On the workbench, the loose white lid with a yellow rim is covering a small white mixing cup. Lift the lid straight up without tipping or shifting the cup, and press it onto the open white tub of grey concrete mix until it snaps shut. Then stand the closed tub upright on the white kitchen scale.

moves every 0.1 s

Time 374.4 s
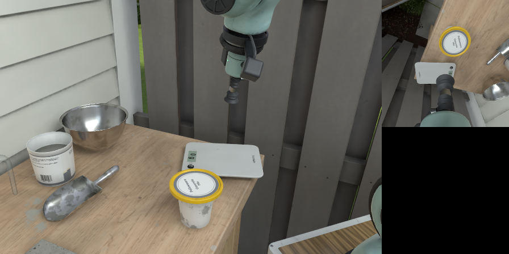C526 R519556388491598517403495475040e577462317

R501499500
R499505502499504501500
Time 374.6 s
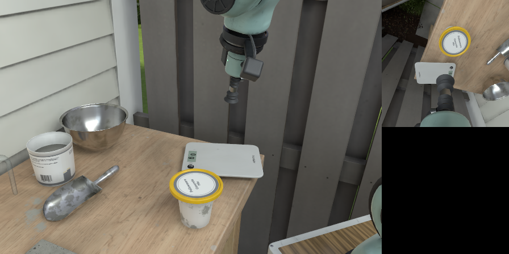C526 R519557388491598517403495476040e577462317

R496513505497511502500
R492522509495518503500
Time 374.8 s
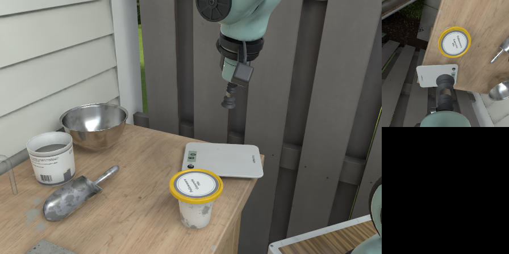C526 R517560390491598515401493487040e575462320

R489529513494524504500
R487534515494528504500
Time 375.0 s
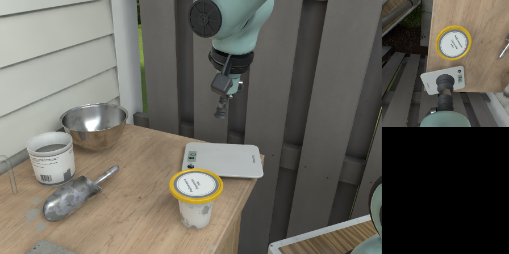C526 R515566392491599513400490501040e570462328

R487535515493529503500
R487535514493529503500
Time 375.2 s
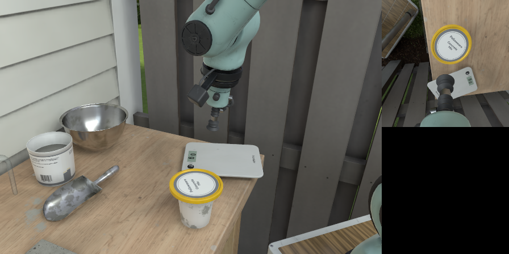C526 R512574395491599510403489523040e564463338

R487536514493529503500
R488536513493529502500
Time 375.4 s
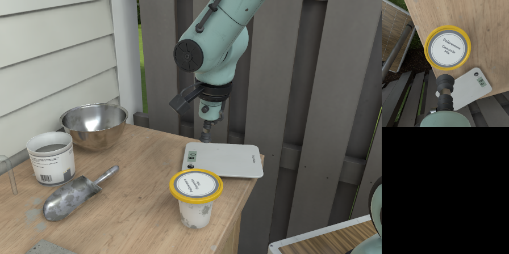C526 R508584399491599505414489550040e558465348

R491536510493529501500
R495532506494526501500
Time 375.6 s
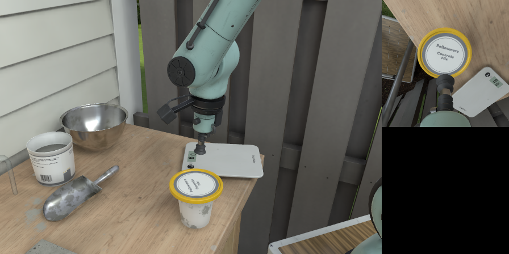C526 R507590401491600503423492564040e552468356

R497525504496520501500
R499515501498513501500
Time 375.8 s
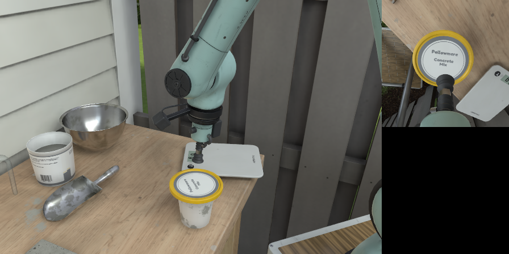C526 R506597402491600500437494577040e548471361

hold
hold
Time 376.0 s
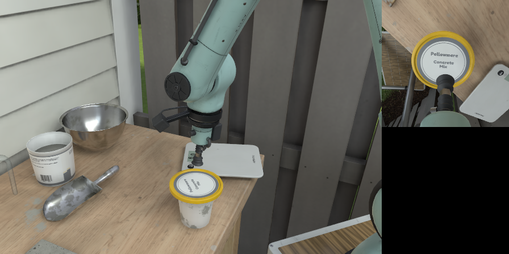C526 R506598402491600500439494579040e547471362

hold
R502499500
R501501500500500500460
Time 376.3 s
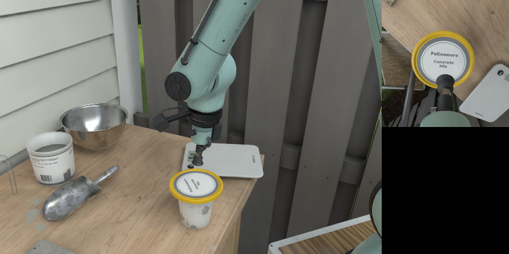C526 R506598402491600501438494579040e547471362

R500510499
R500519498
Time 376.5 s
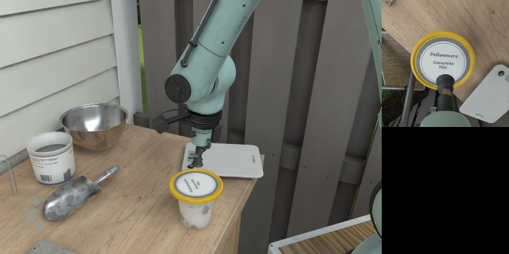C526 R505600402491600500439494579040e545472363

R500522498
R500521499
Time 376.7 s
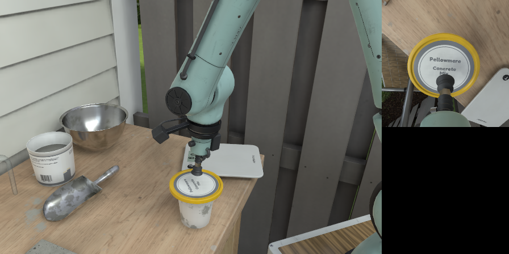C526 R505604402491600500439494579000e542474366

R501517499
R502512499
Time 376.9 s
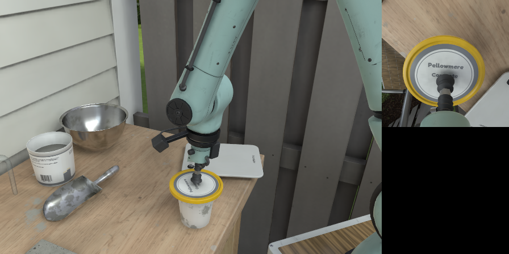C526 R505609402491600500439494579000e539476368

R502506499
hold
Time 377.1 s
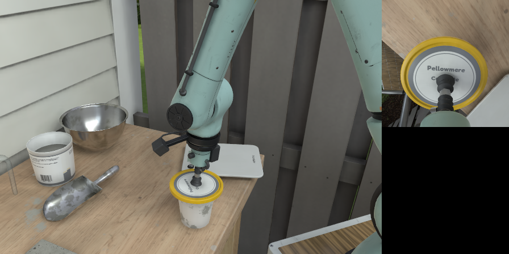C526 R505610402491600501439494579000e538477369

hold
R501500500
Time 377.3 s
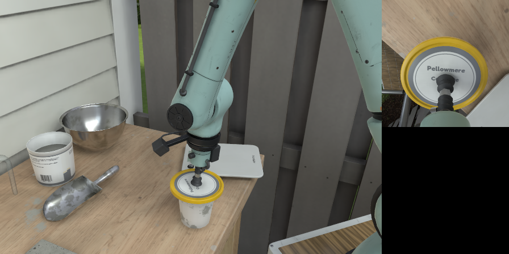C526 R505610402491600501438494579000e537477369

R501496500
R501490500
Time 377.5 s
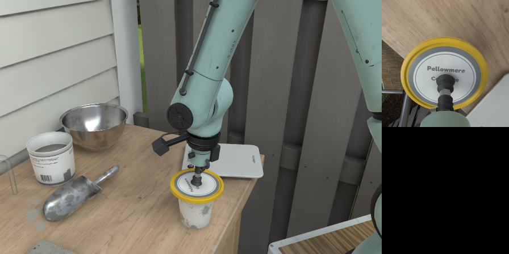C526 R505610402491600501439494579000e538477368

R501484500
R500480500
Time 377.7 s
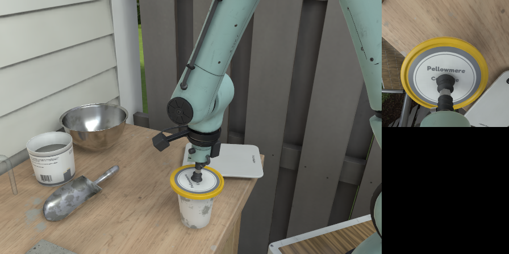C526 R505607402491600501439494579000e540475367

R500478499
R501480499
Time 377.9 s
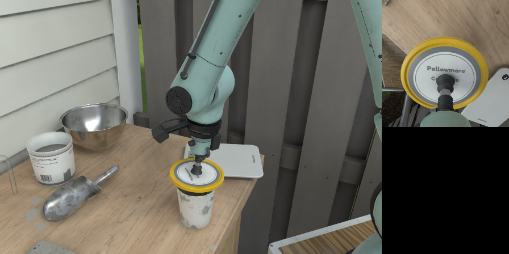C526 R505603402491600501439494579000e544473364

R501488500
hold
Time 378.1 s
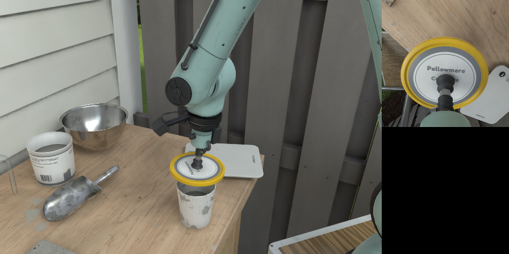C526 R505599402491600501439494579000e545472363

R500499500
hold
hold
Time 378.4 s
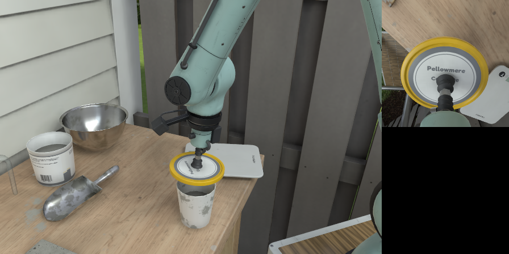C526 R505599402491600501439494579000e546472363

hold
R501499500
R501498500
hold
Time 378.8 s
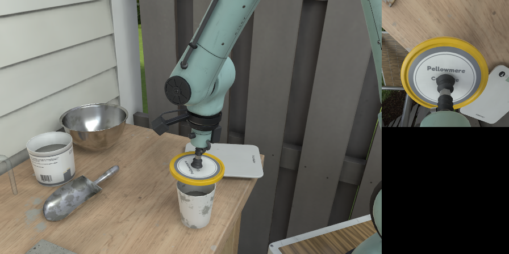C526 R505599402491600501439494579000e546472362

R501499500
hold
hold
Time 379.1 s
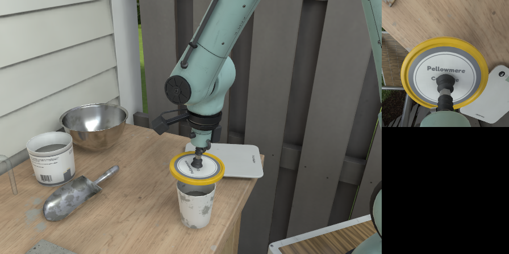C526 R505599402491600501439494579000e546472362

R493490503500502500500
R484482507500504500500
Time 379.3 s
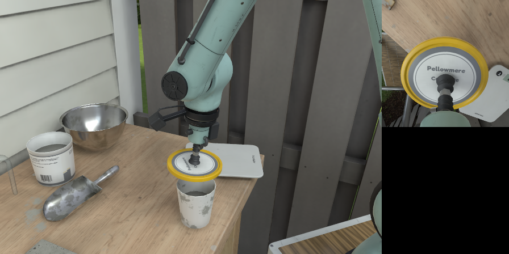C526 R503596403491600501440494580000e546471362

R471484513499506499500e495503504
R459490518499507499500
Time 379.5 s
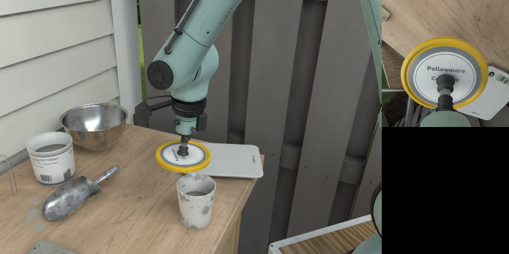C526 R498594405491600501443495582000e545472362

R454495521500508500500
R453498521500509500500
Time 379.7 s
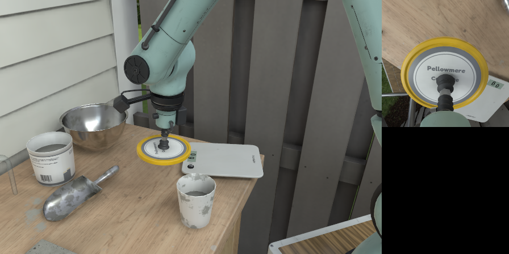C526 R485593411492600501449495586000e540475366

R453499520500509500500
R453499520500508500500
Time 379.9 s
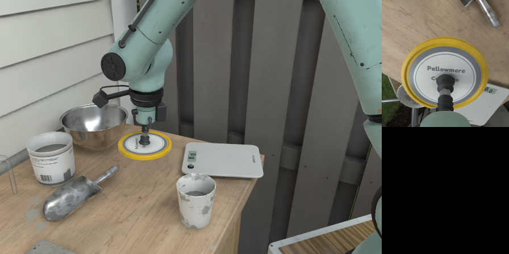C526 R474593415493600501455496589000e534479369

R453499521500508500500
R453499521500508500500
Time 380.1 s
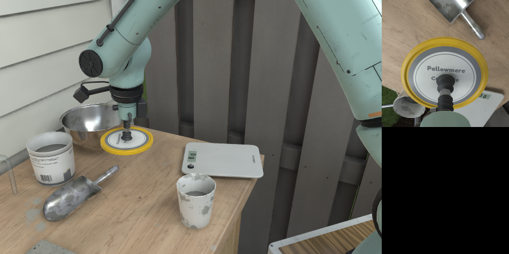C526 R464592420493600501461496592000e527484372

R453499520500508500500
R454499521500508500500
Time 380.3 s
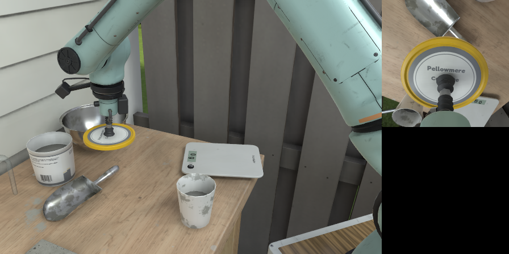C526 R453592425494600501467497594000e521490375

R454499521500508500500
R453499521500509500500
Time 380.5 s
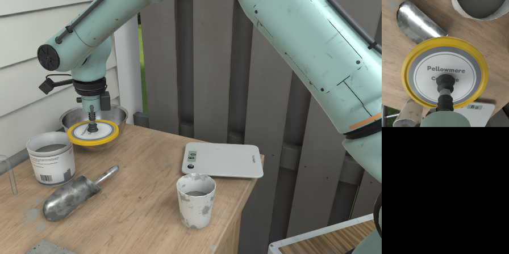C526 R443592429495600501473497596000e514497378

R453500520500509500500
R453500521500508500500
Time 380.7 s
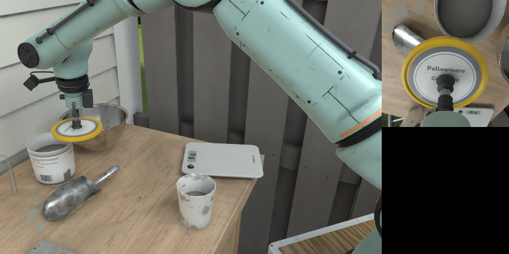C526 R432593434495600501479498598000e507506380

R453500521500508500500
R455502519500508500500e468565511
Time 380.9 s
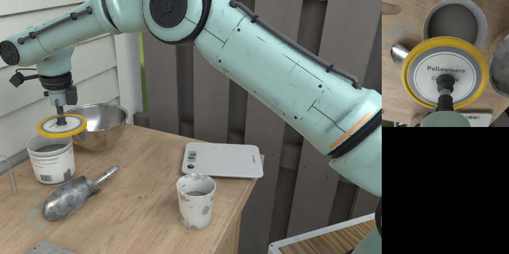C526 R422593438496600501485498599000e500518383

R464506515501506500500e473565507
R476508512501505501500e478558502
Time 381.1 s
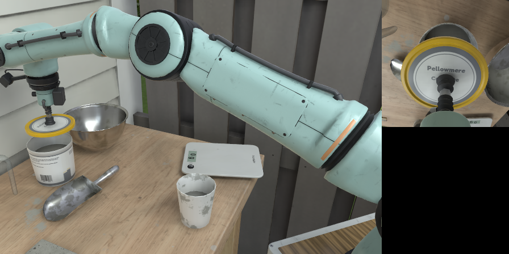C526 R415595442497600502490498599000e493533384

R488505506500503501500
hold
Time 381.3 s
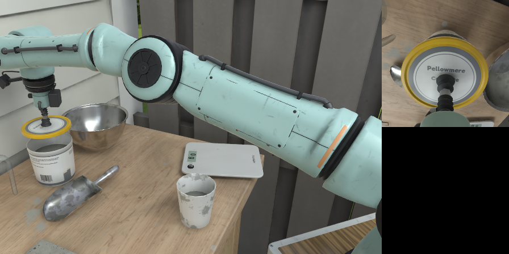C526 R413596443496600502492498600000e490542384

hold
hold
hold
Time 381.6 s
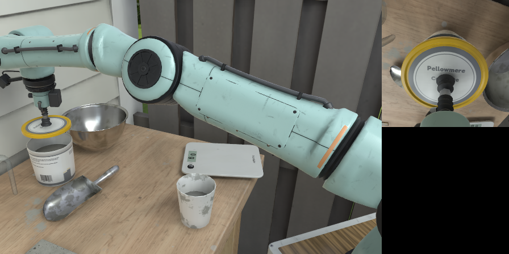C526 R413596443496600502492498600000e490543384

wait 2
R501498499
hold
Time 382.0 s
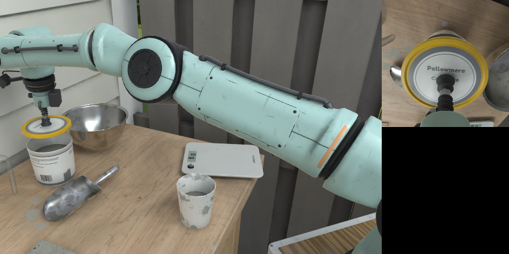C526 R413596443496600502491498600000e490542384

hold
hold
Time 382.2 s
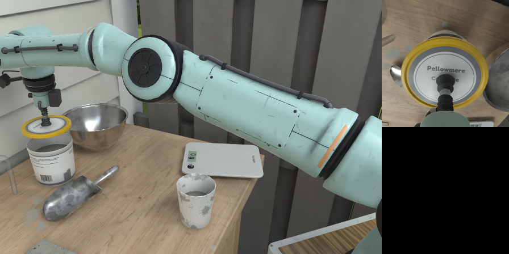C526 R413596443496600502491498600000e490542384

R501508500501500501500
R500517501
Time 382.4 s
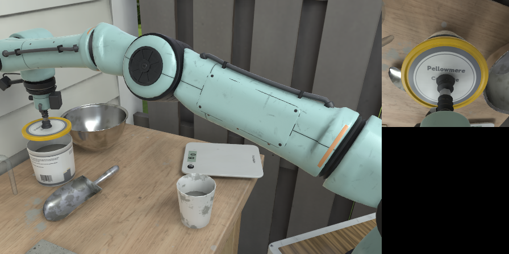C526 R413599443496600503491497600000e490542384

R500519501
R500517500
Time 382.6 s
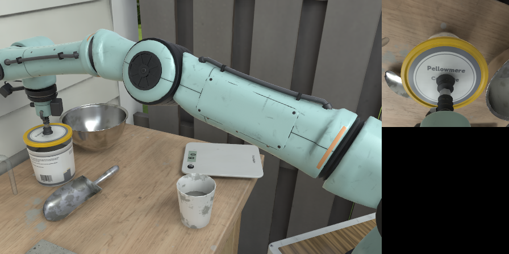C526 R412603443495600503491497600000e490543385

R501513499
R501510499
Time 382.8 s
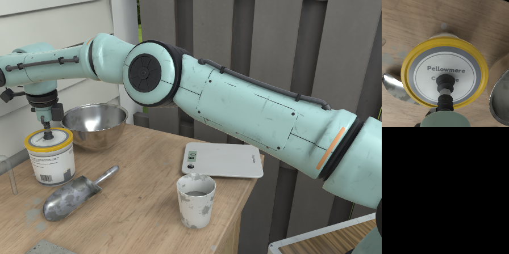C526 R412606443495600503491497600000e490544385

R501508500
R501508500
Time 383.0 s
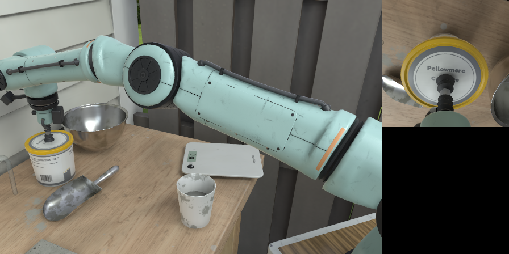C526 R412607443495600503491497600000e490545385

R501510500
R501515500
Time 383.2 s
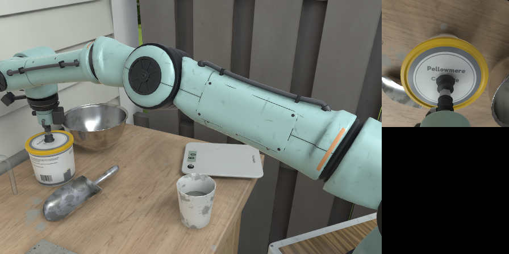C526 R413608443495600503491497600000e490546385

R500514500
R501510500
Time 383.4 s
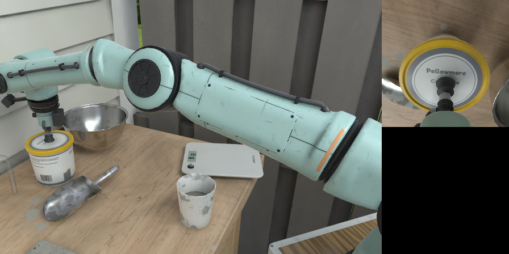C526 R412609443495600503491497600000e489547385

R501501500
R501493499
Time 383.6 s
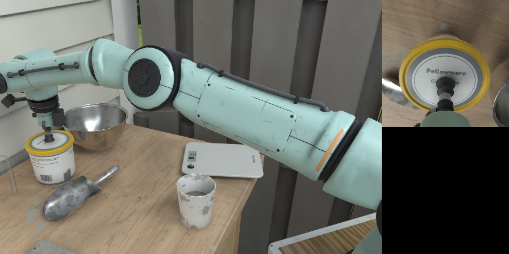C526 R412609443496600502491497600000e490546385

R501484499
R501476500
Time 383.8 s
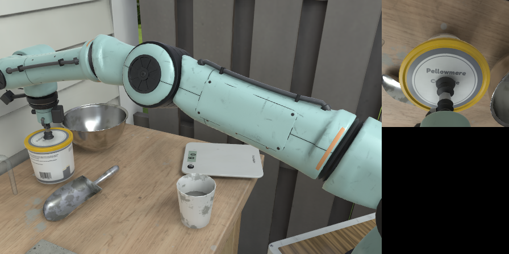C526 R413605443495600503491497600000e490545385

R501473500
R501473500
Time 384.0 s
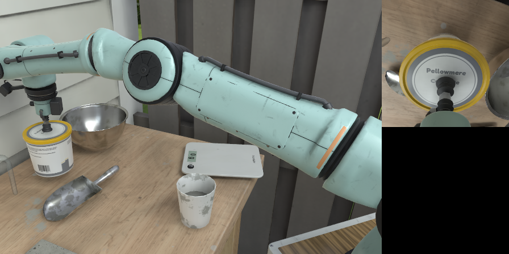C526 R412600443496600503491497600000e490543385

R501482499
R501492499
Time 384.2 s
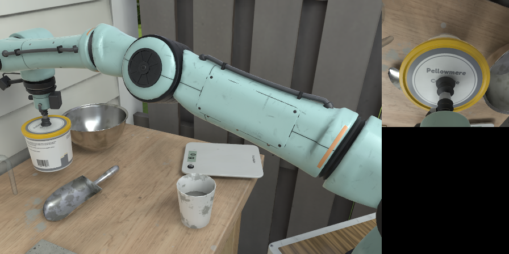C526 R412597443496600503491497600000e490542384

hold
hold
R503484500501502500500
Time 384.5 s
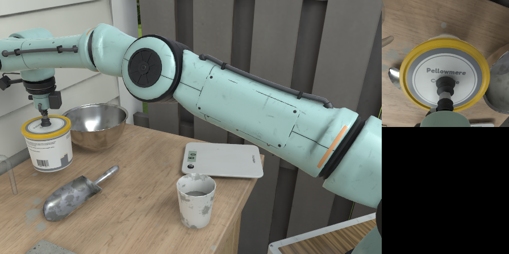C526 R412597443495600503491497600000e490542384

R505469501501504500500
R514458502500505500500
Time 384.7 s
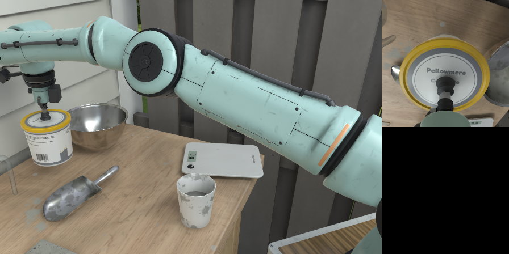C526 R413593443496600503494496600000e491539384

R524456503499506500500
R537464505500506500500
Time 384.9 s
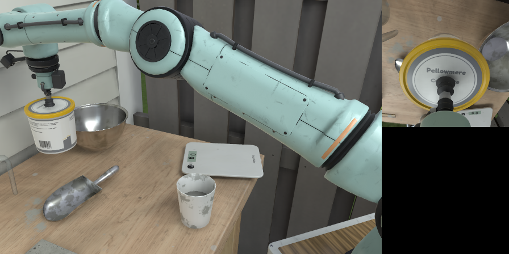C526 R418582444496600503499497600000e495529385

R547478505500506500500
R554488506500507500500
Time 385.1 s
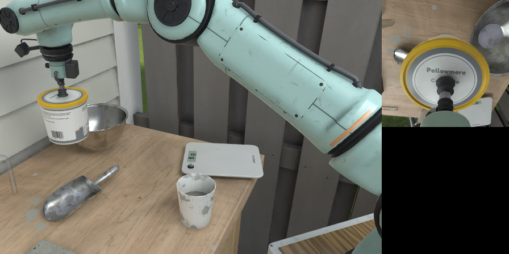C526 R428578445496600503504497600000e503515385

R555494507500507500500e538456501
R555497507500507500500
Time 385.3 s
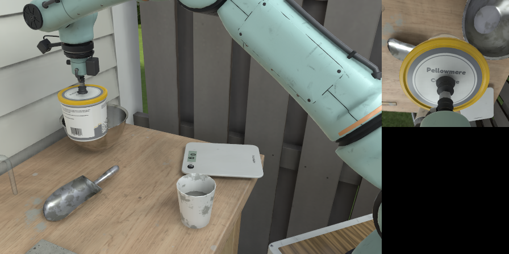C526 R440577447496600504509497600000e512505385

R555498507500507500500
R555497507500507499500
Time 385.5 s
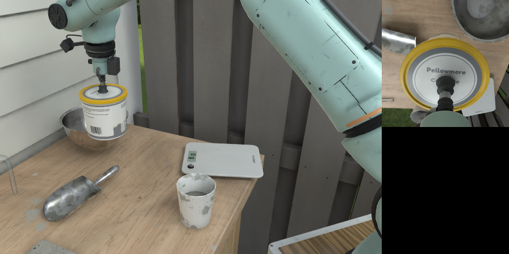C526 R452577448496600504514497599000e519498384

R554497507499506499500
R554498507499506500500
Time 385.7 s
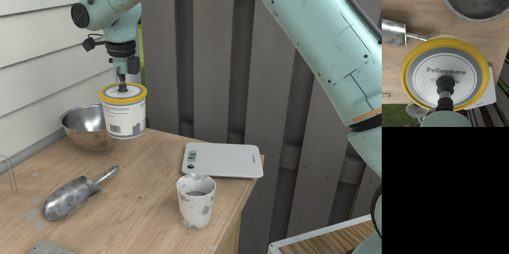C526 R464577450497600504519497598000e525493384

R554498507500507500500
R554497507500507500500
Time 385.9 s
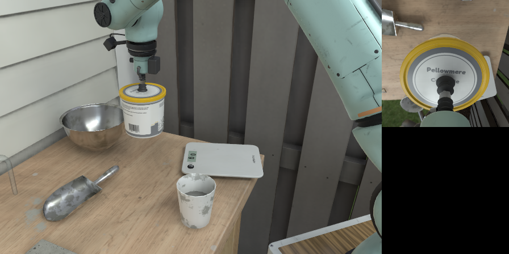C526 R472577451496600504523497597000e531488382

R554497507500507500500
R555498508500507499500
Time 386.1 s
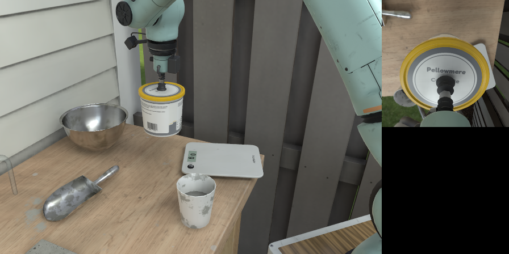C526 R487577453497600504530497595000e536485381

R554498507500506499500e525488499
R554498507500506500500
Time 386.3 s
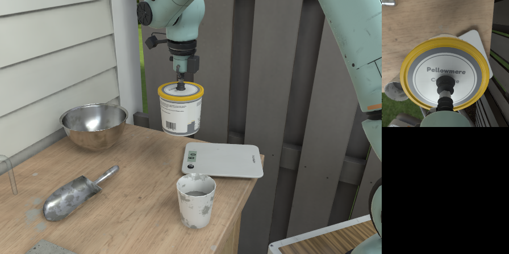C526 R499577455497600504534497594000e541482381

R554499507500507500500
R553506507500507500500
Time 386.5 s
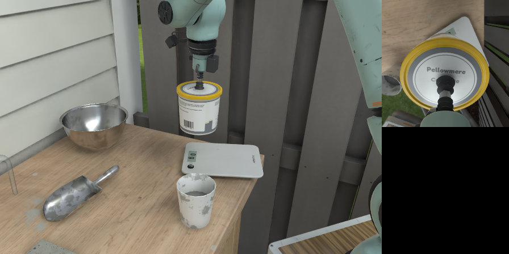C526 R511577457497600504539497592000e546480381

R550515506500507500500
R540527505500507500500
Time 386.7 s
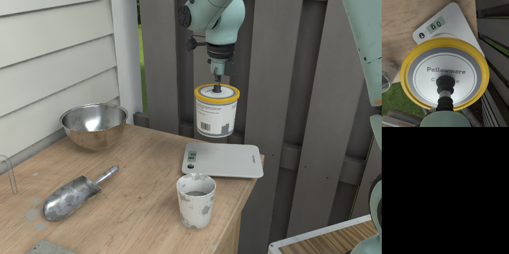C526 R519580458497600504543497590000e550480382

R528537504500506500500
R516537502500505500500
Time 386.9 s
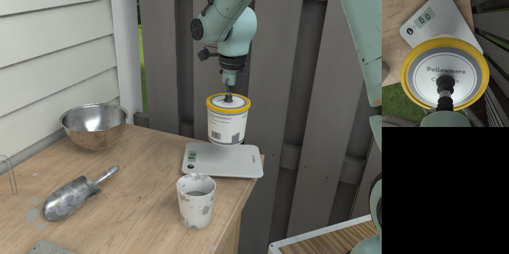C526 R528589459498600504548497588000e550482385

R508529500500504500500
R502515499
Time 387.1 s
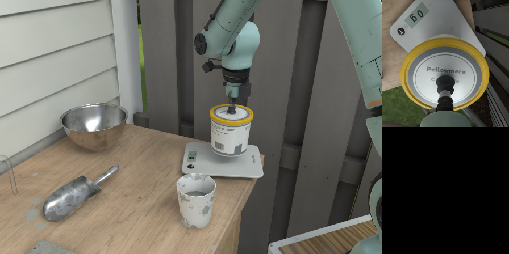C526 R530596459498600504551497586000e548485389

R501504499500501500500
hold
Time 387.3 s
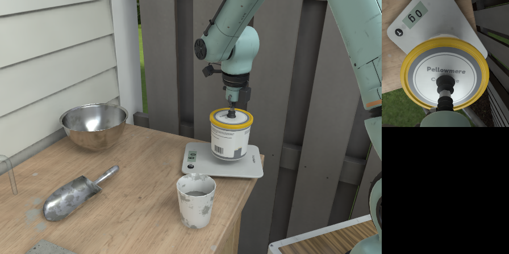C526 R530598459498600504552497586000e548485389

hold
R500504500
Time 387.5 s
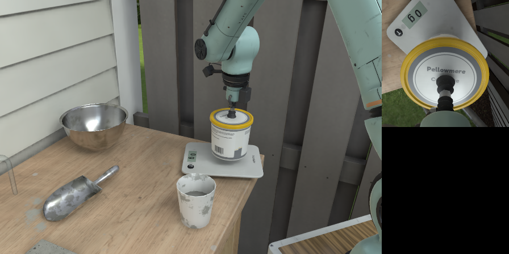C526 R530598459498600504552497586000e548485389

R500511500
R501512499
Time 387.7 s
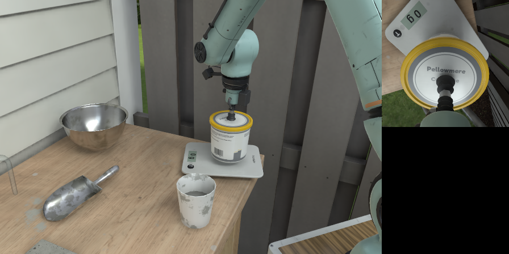C526 R530601459498600504552497586000e547487391

R501510499500500500530
R501505500
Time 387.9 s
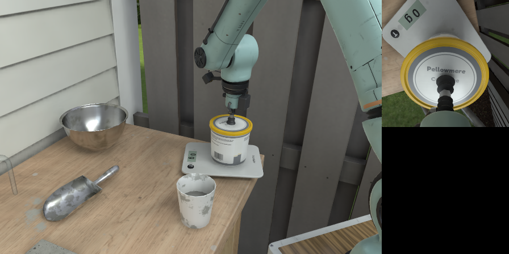C526 R530603459498600504552497586000e547488392

hold
hold
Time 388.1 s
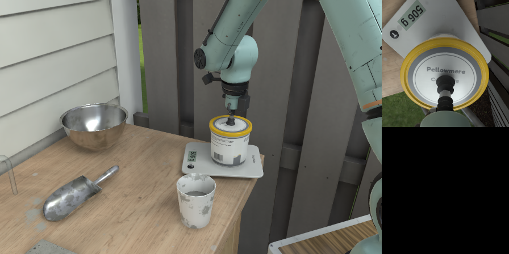C526 R530604459498600504552497586040e546488392

hold
hold
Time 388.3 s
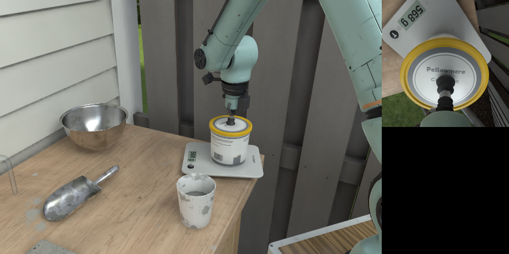C526 R530604459498600504552497586040e546488392

R501496499
R501491499501500500500
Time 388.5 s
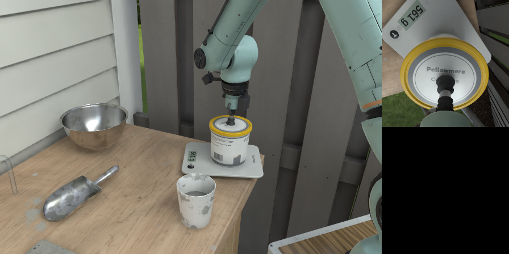C526 R530603459498600504552497586040e547488392

R501481499505500502500
R502473498510500504500
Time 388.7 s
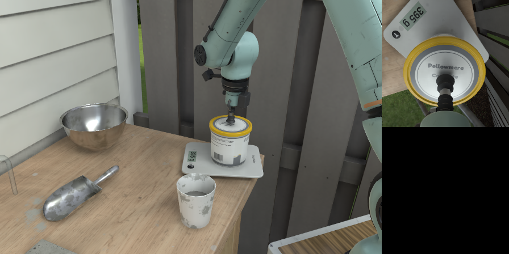C526 R530601459498600506552496586040e547485389

R502470497516500505500
R501470497520500507500
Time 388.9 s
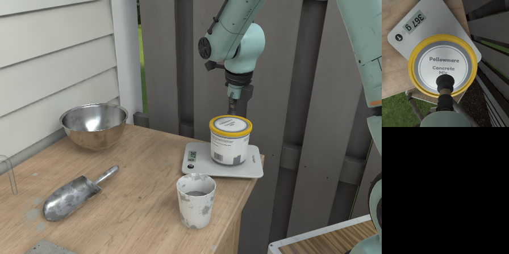C526 R530593459493598519552487585040e549480382

R502471496521500508500
R503474495522500507500
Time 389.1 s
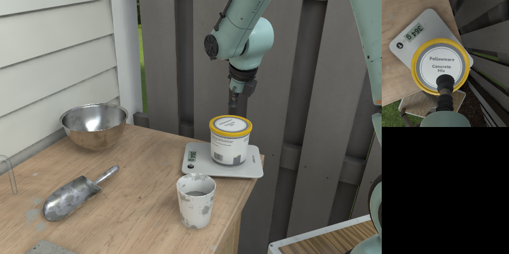C526 R530588458489595530553480582040e550476374

R503477494522500507500
R503480493522500508500
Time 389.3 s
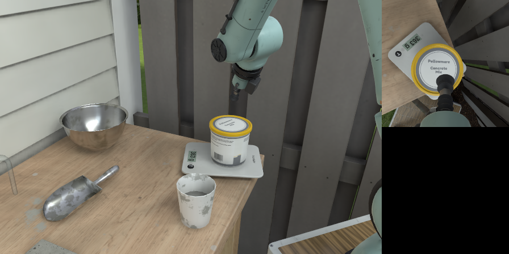C526 R530582457483586549554467577040e548473367

R503483492522500508500
R503486492521500507500
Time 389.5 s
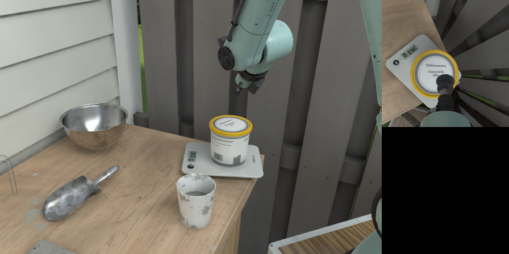C526 R531578455478575562557458571040e545471361

R505490491518500506500
R505494491514500505500
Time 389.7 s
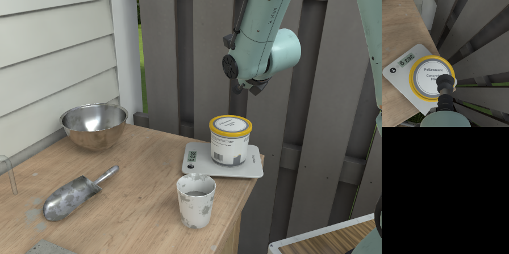C526 R532576454475565572559451565040e543471359

R503497494
hold
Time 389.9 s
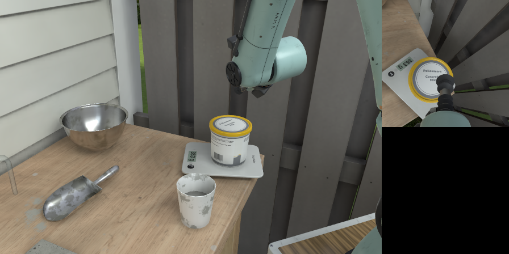C526 R532576452473560576560449562040e542471358

R501499499501500500500
hold
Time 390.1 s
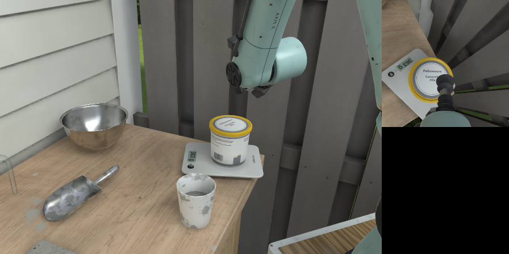C526 R532576452473559576560448561040e542471358

hold
R501499500
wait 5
R502499500
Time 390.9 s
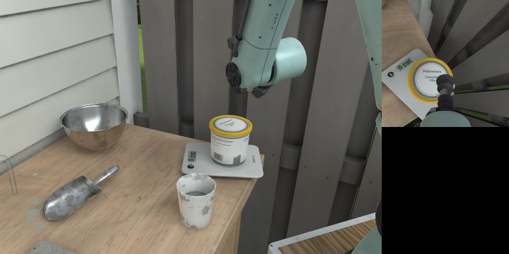C526 R532576452473559576560448561040e542471358

hold
hold
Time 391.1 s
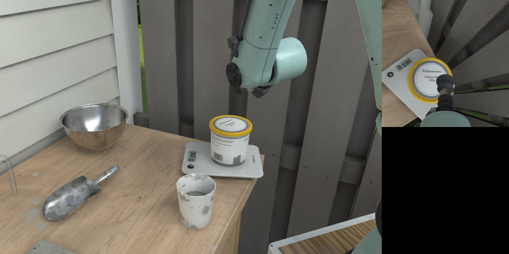C526 R532576452474559576560448561040e542471358

hold
hold
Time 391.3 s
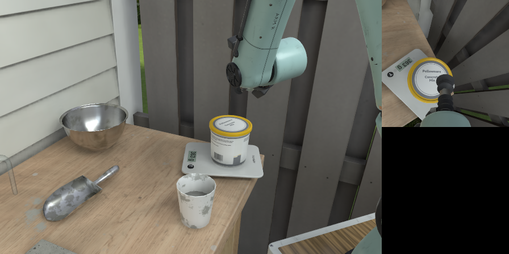C526 R532576452473559576560448561040e542471358

hold
hold
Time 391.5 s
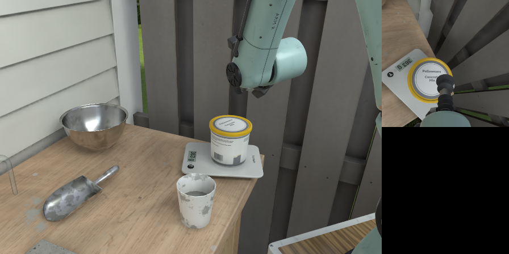C526 R532576452473559576560448561040e542471358

hold
hold
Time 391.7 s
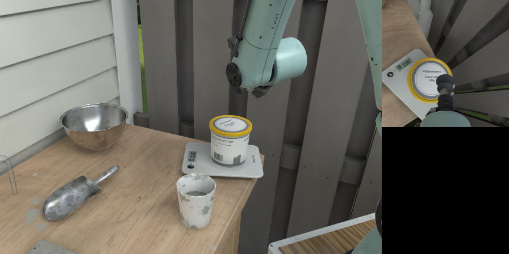C526 R532576452473559576560448561040e542471358

done
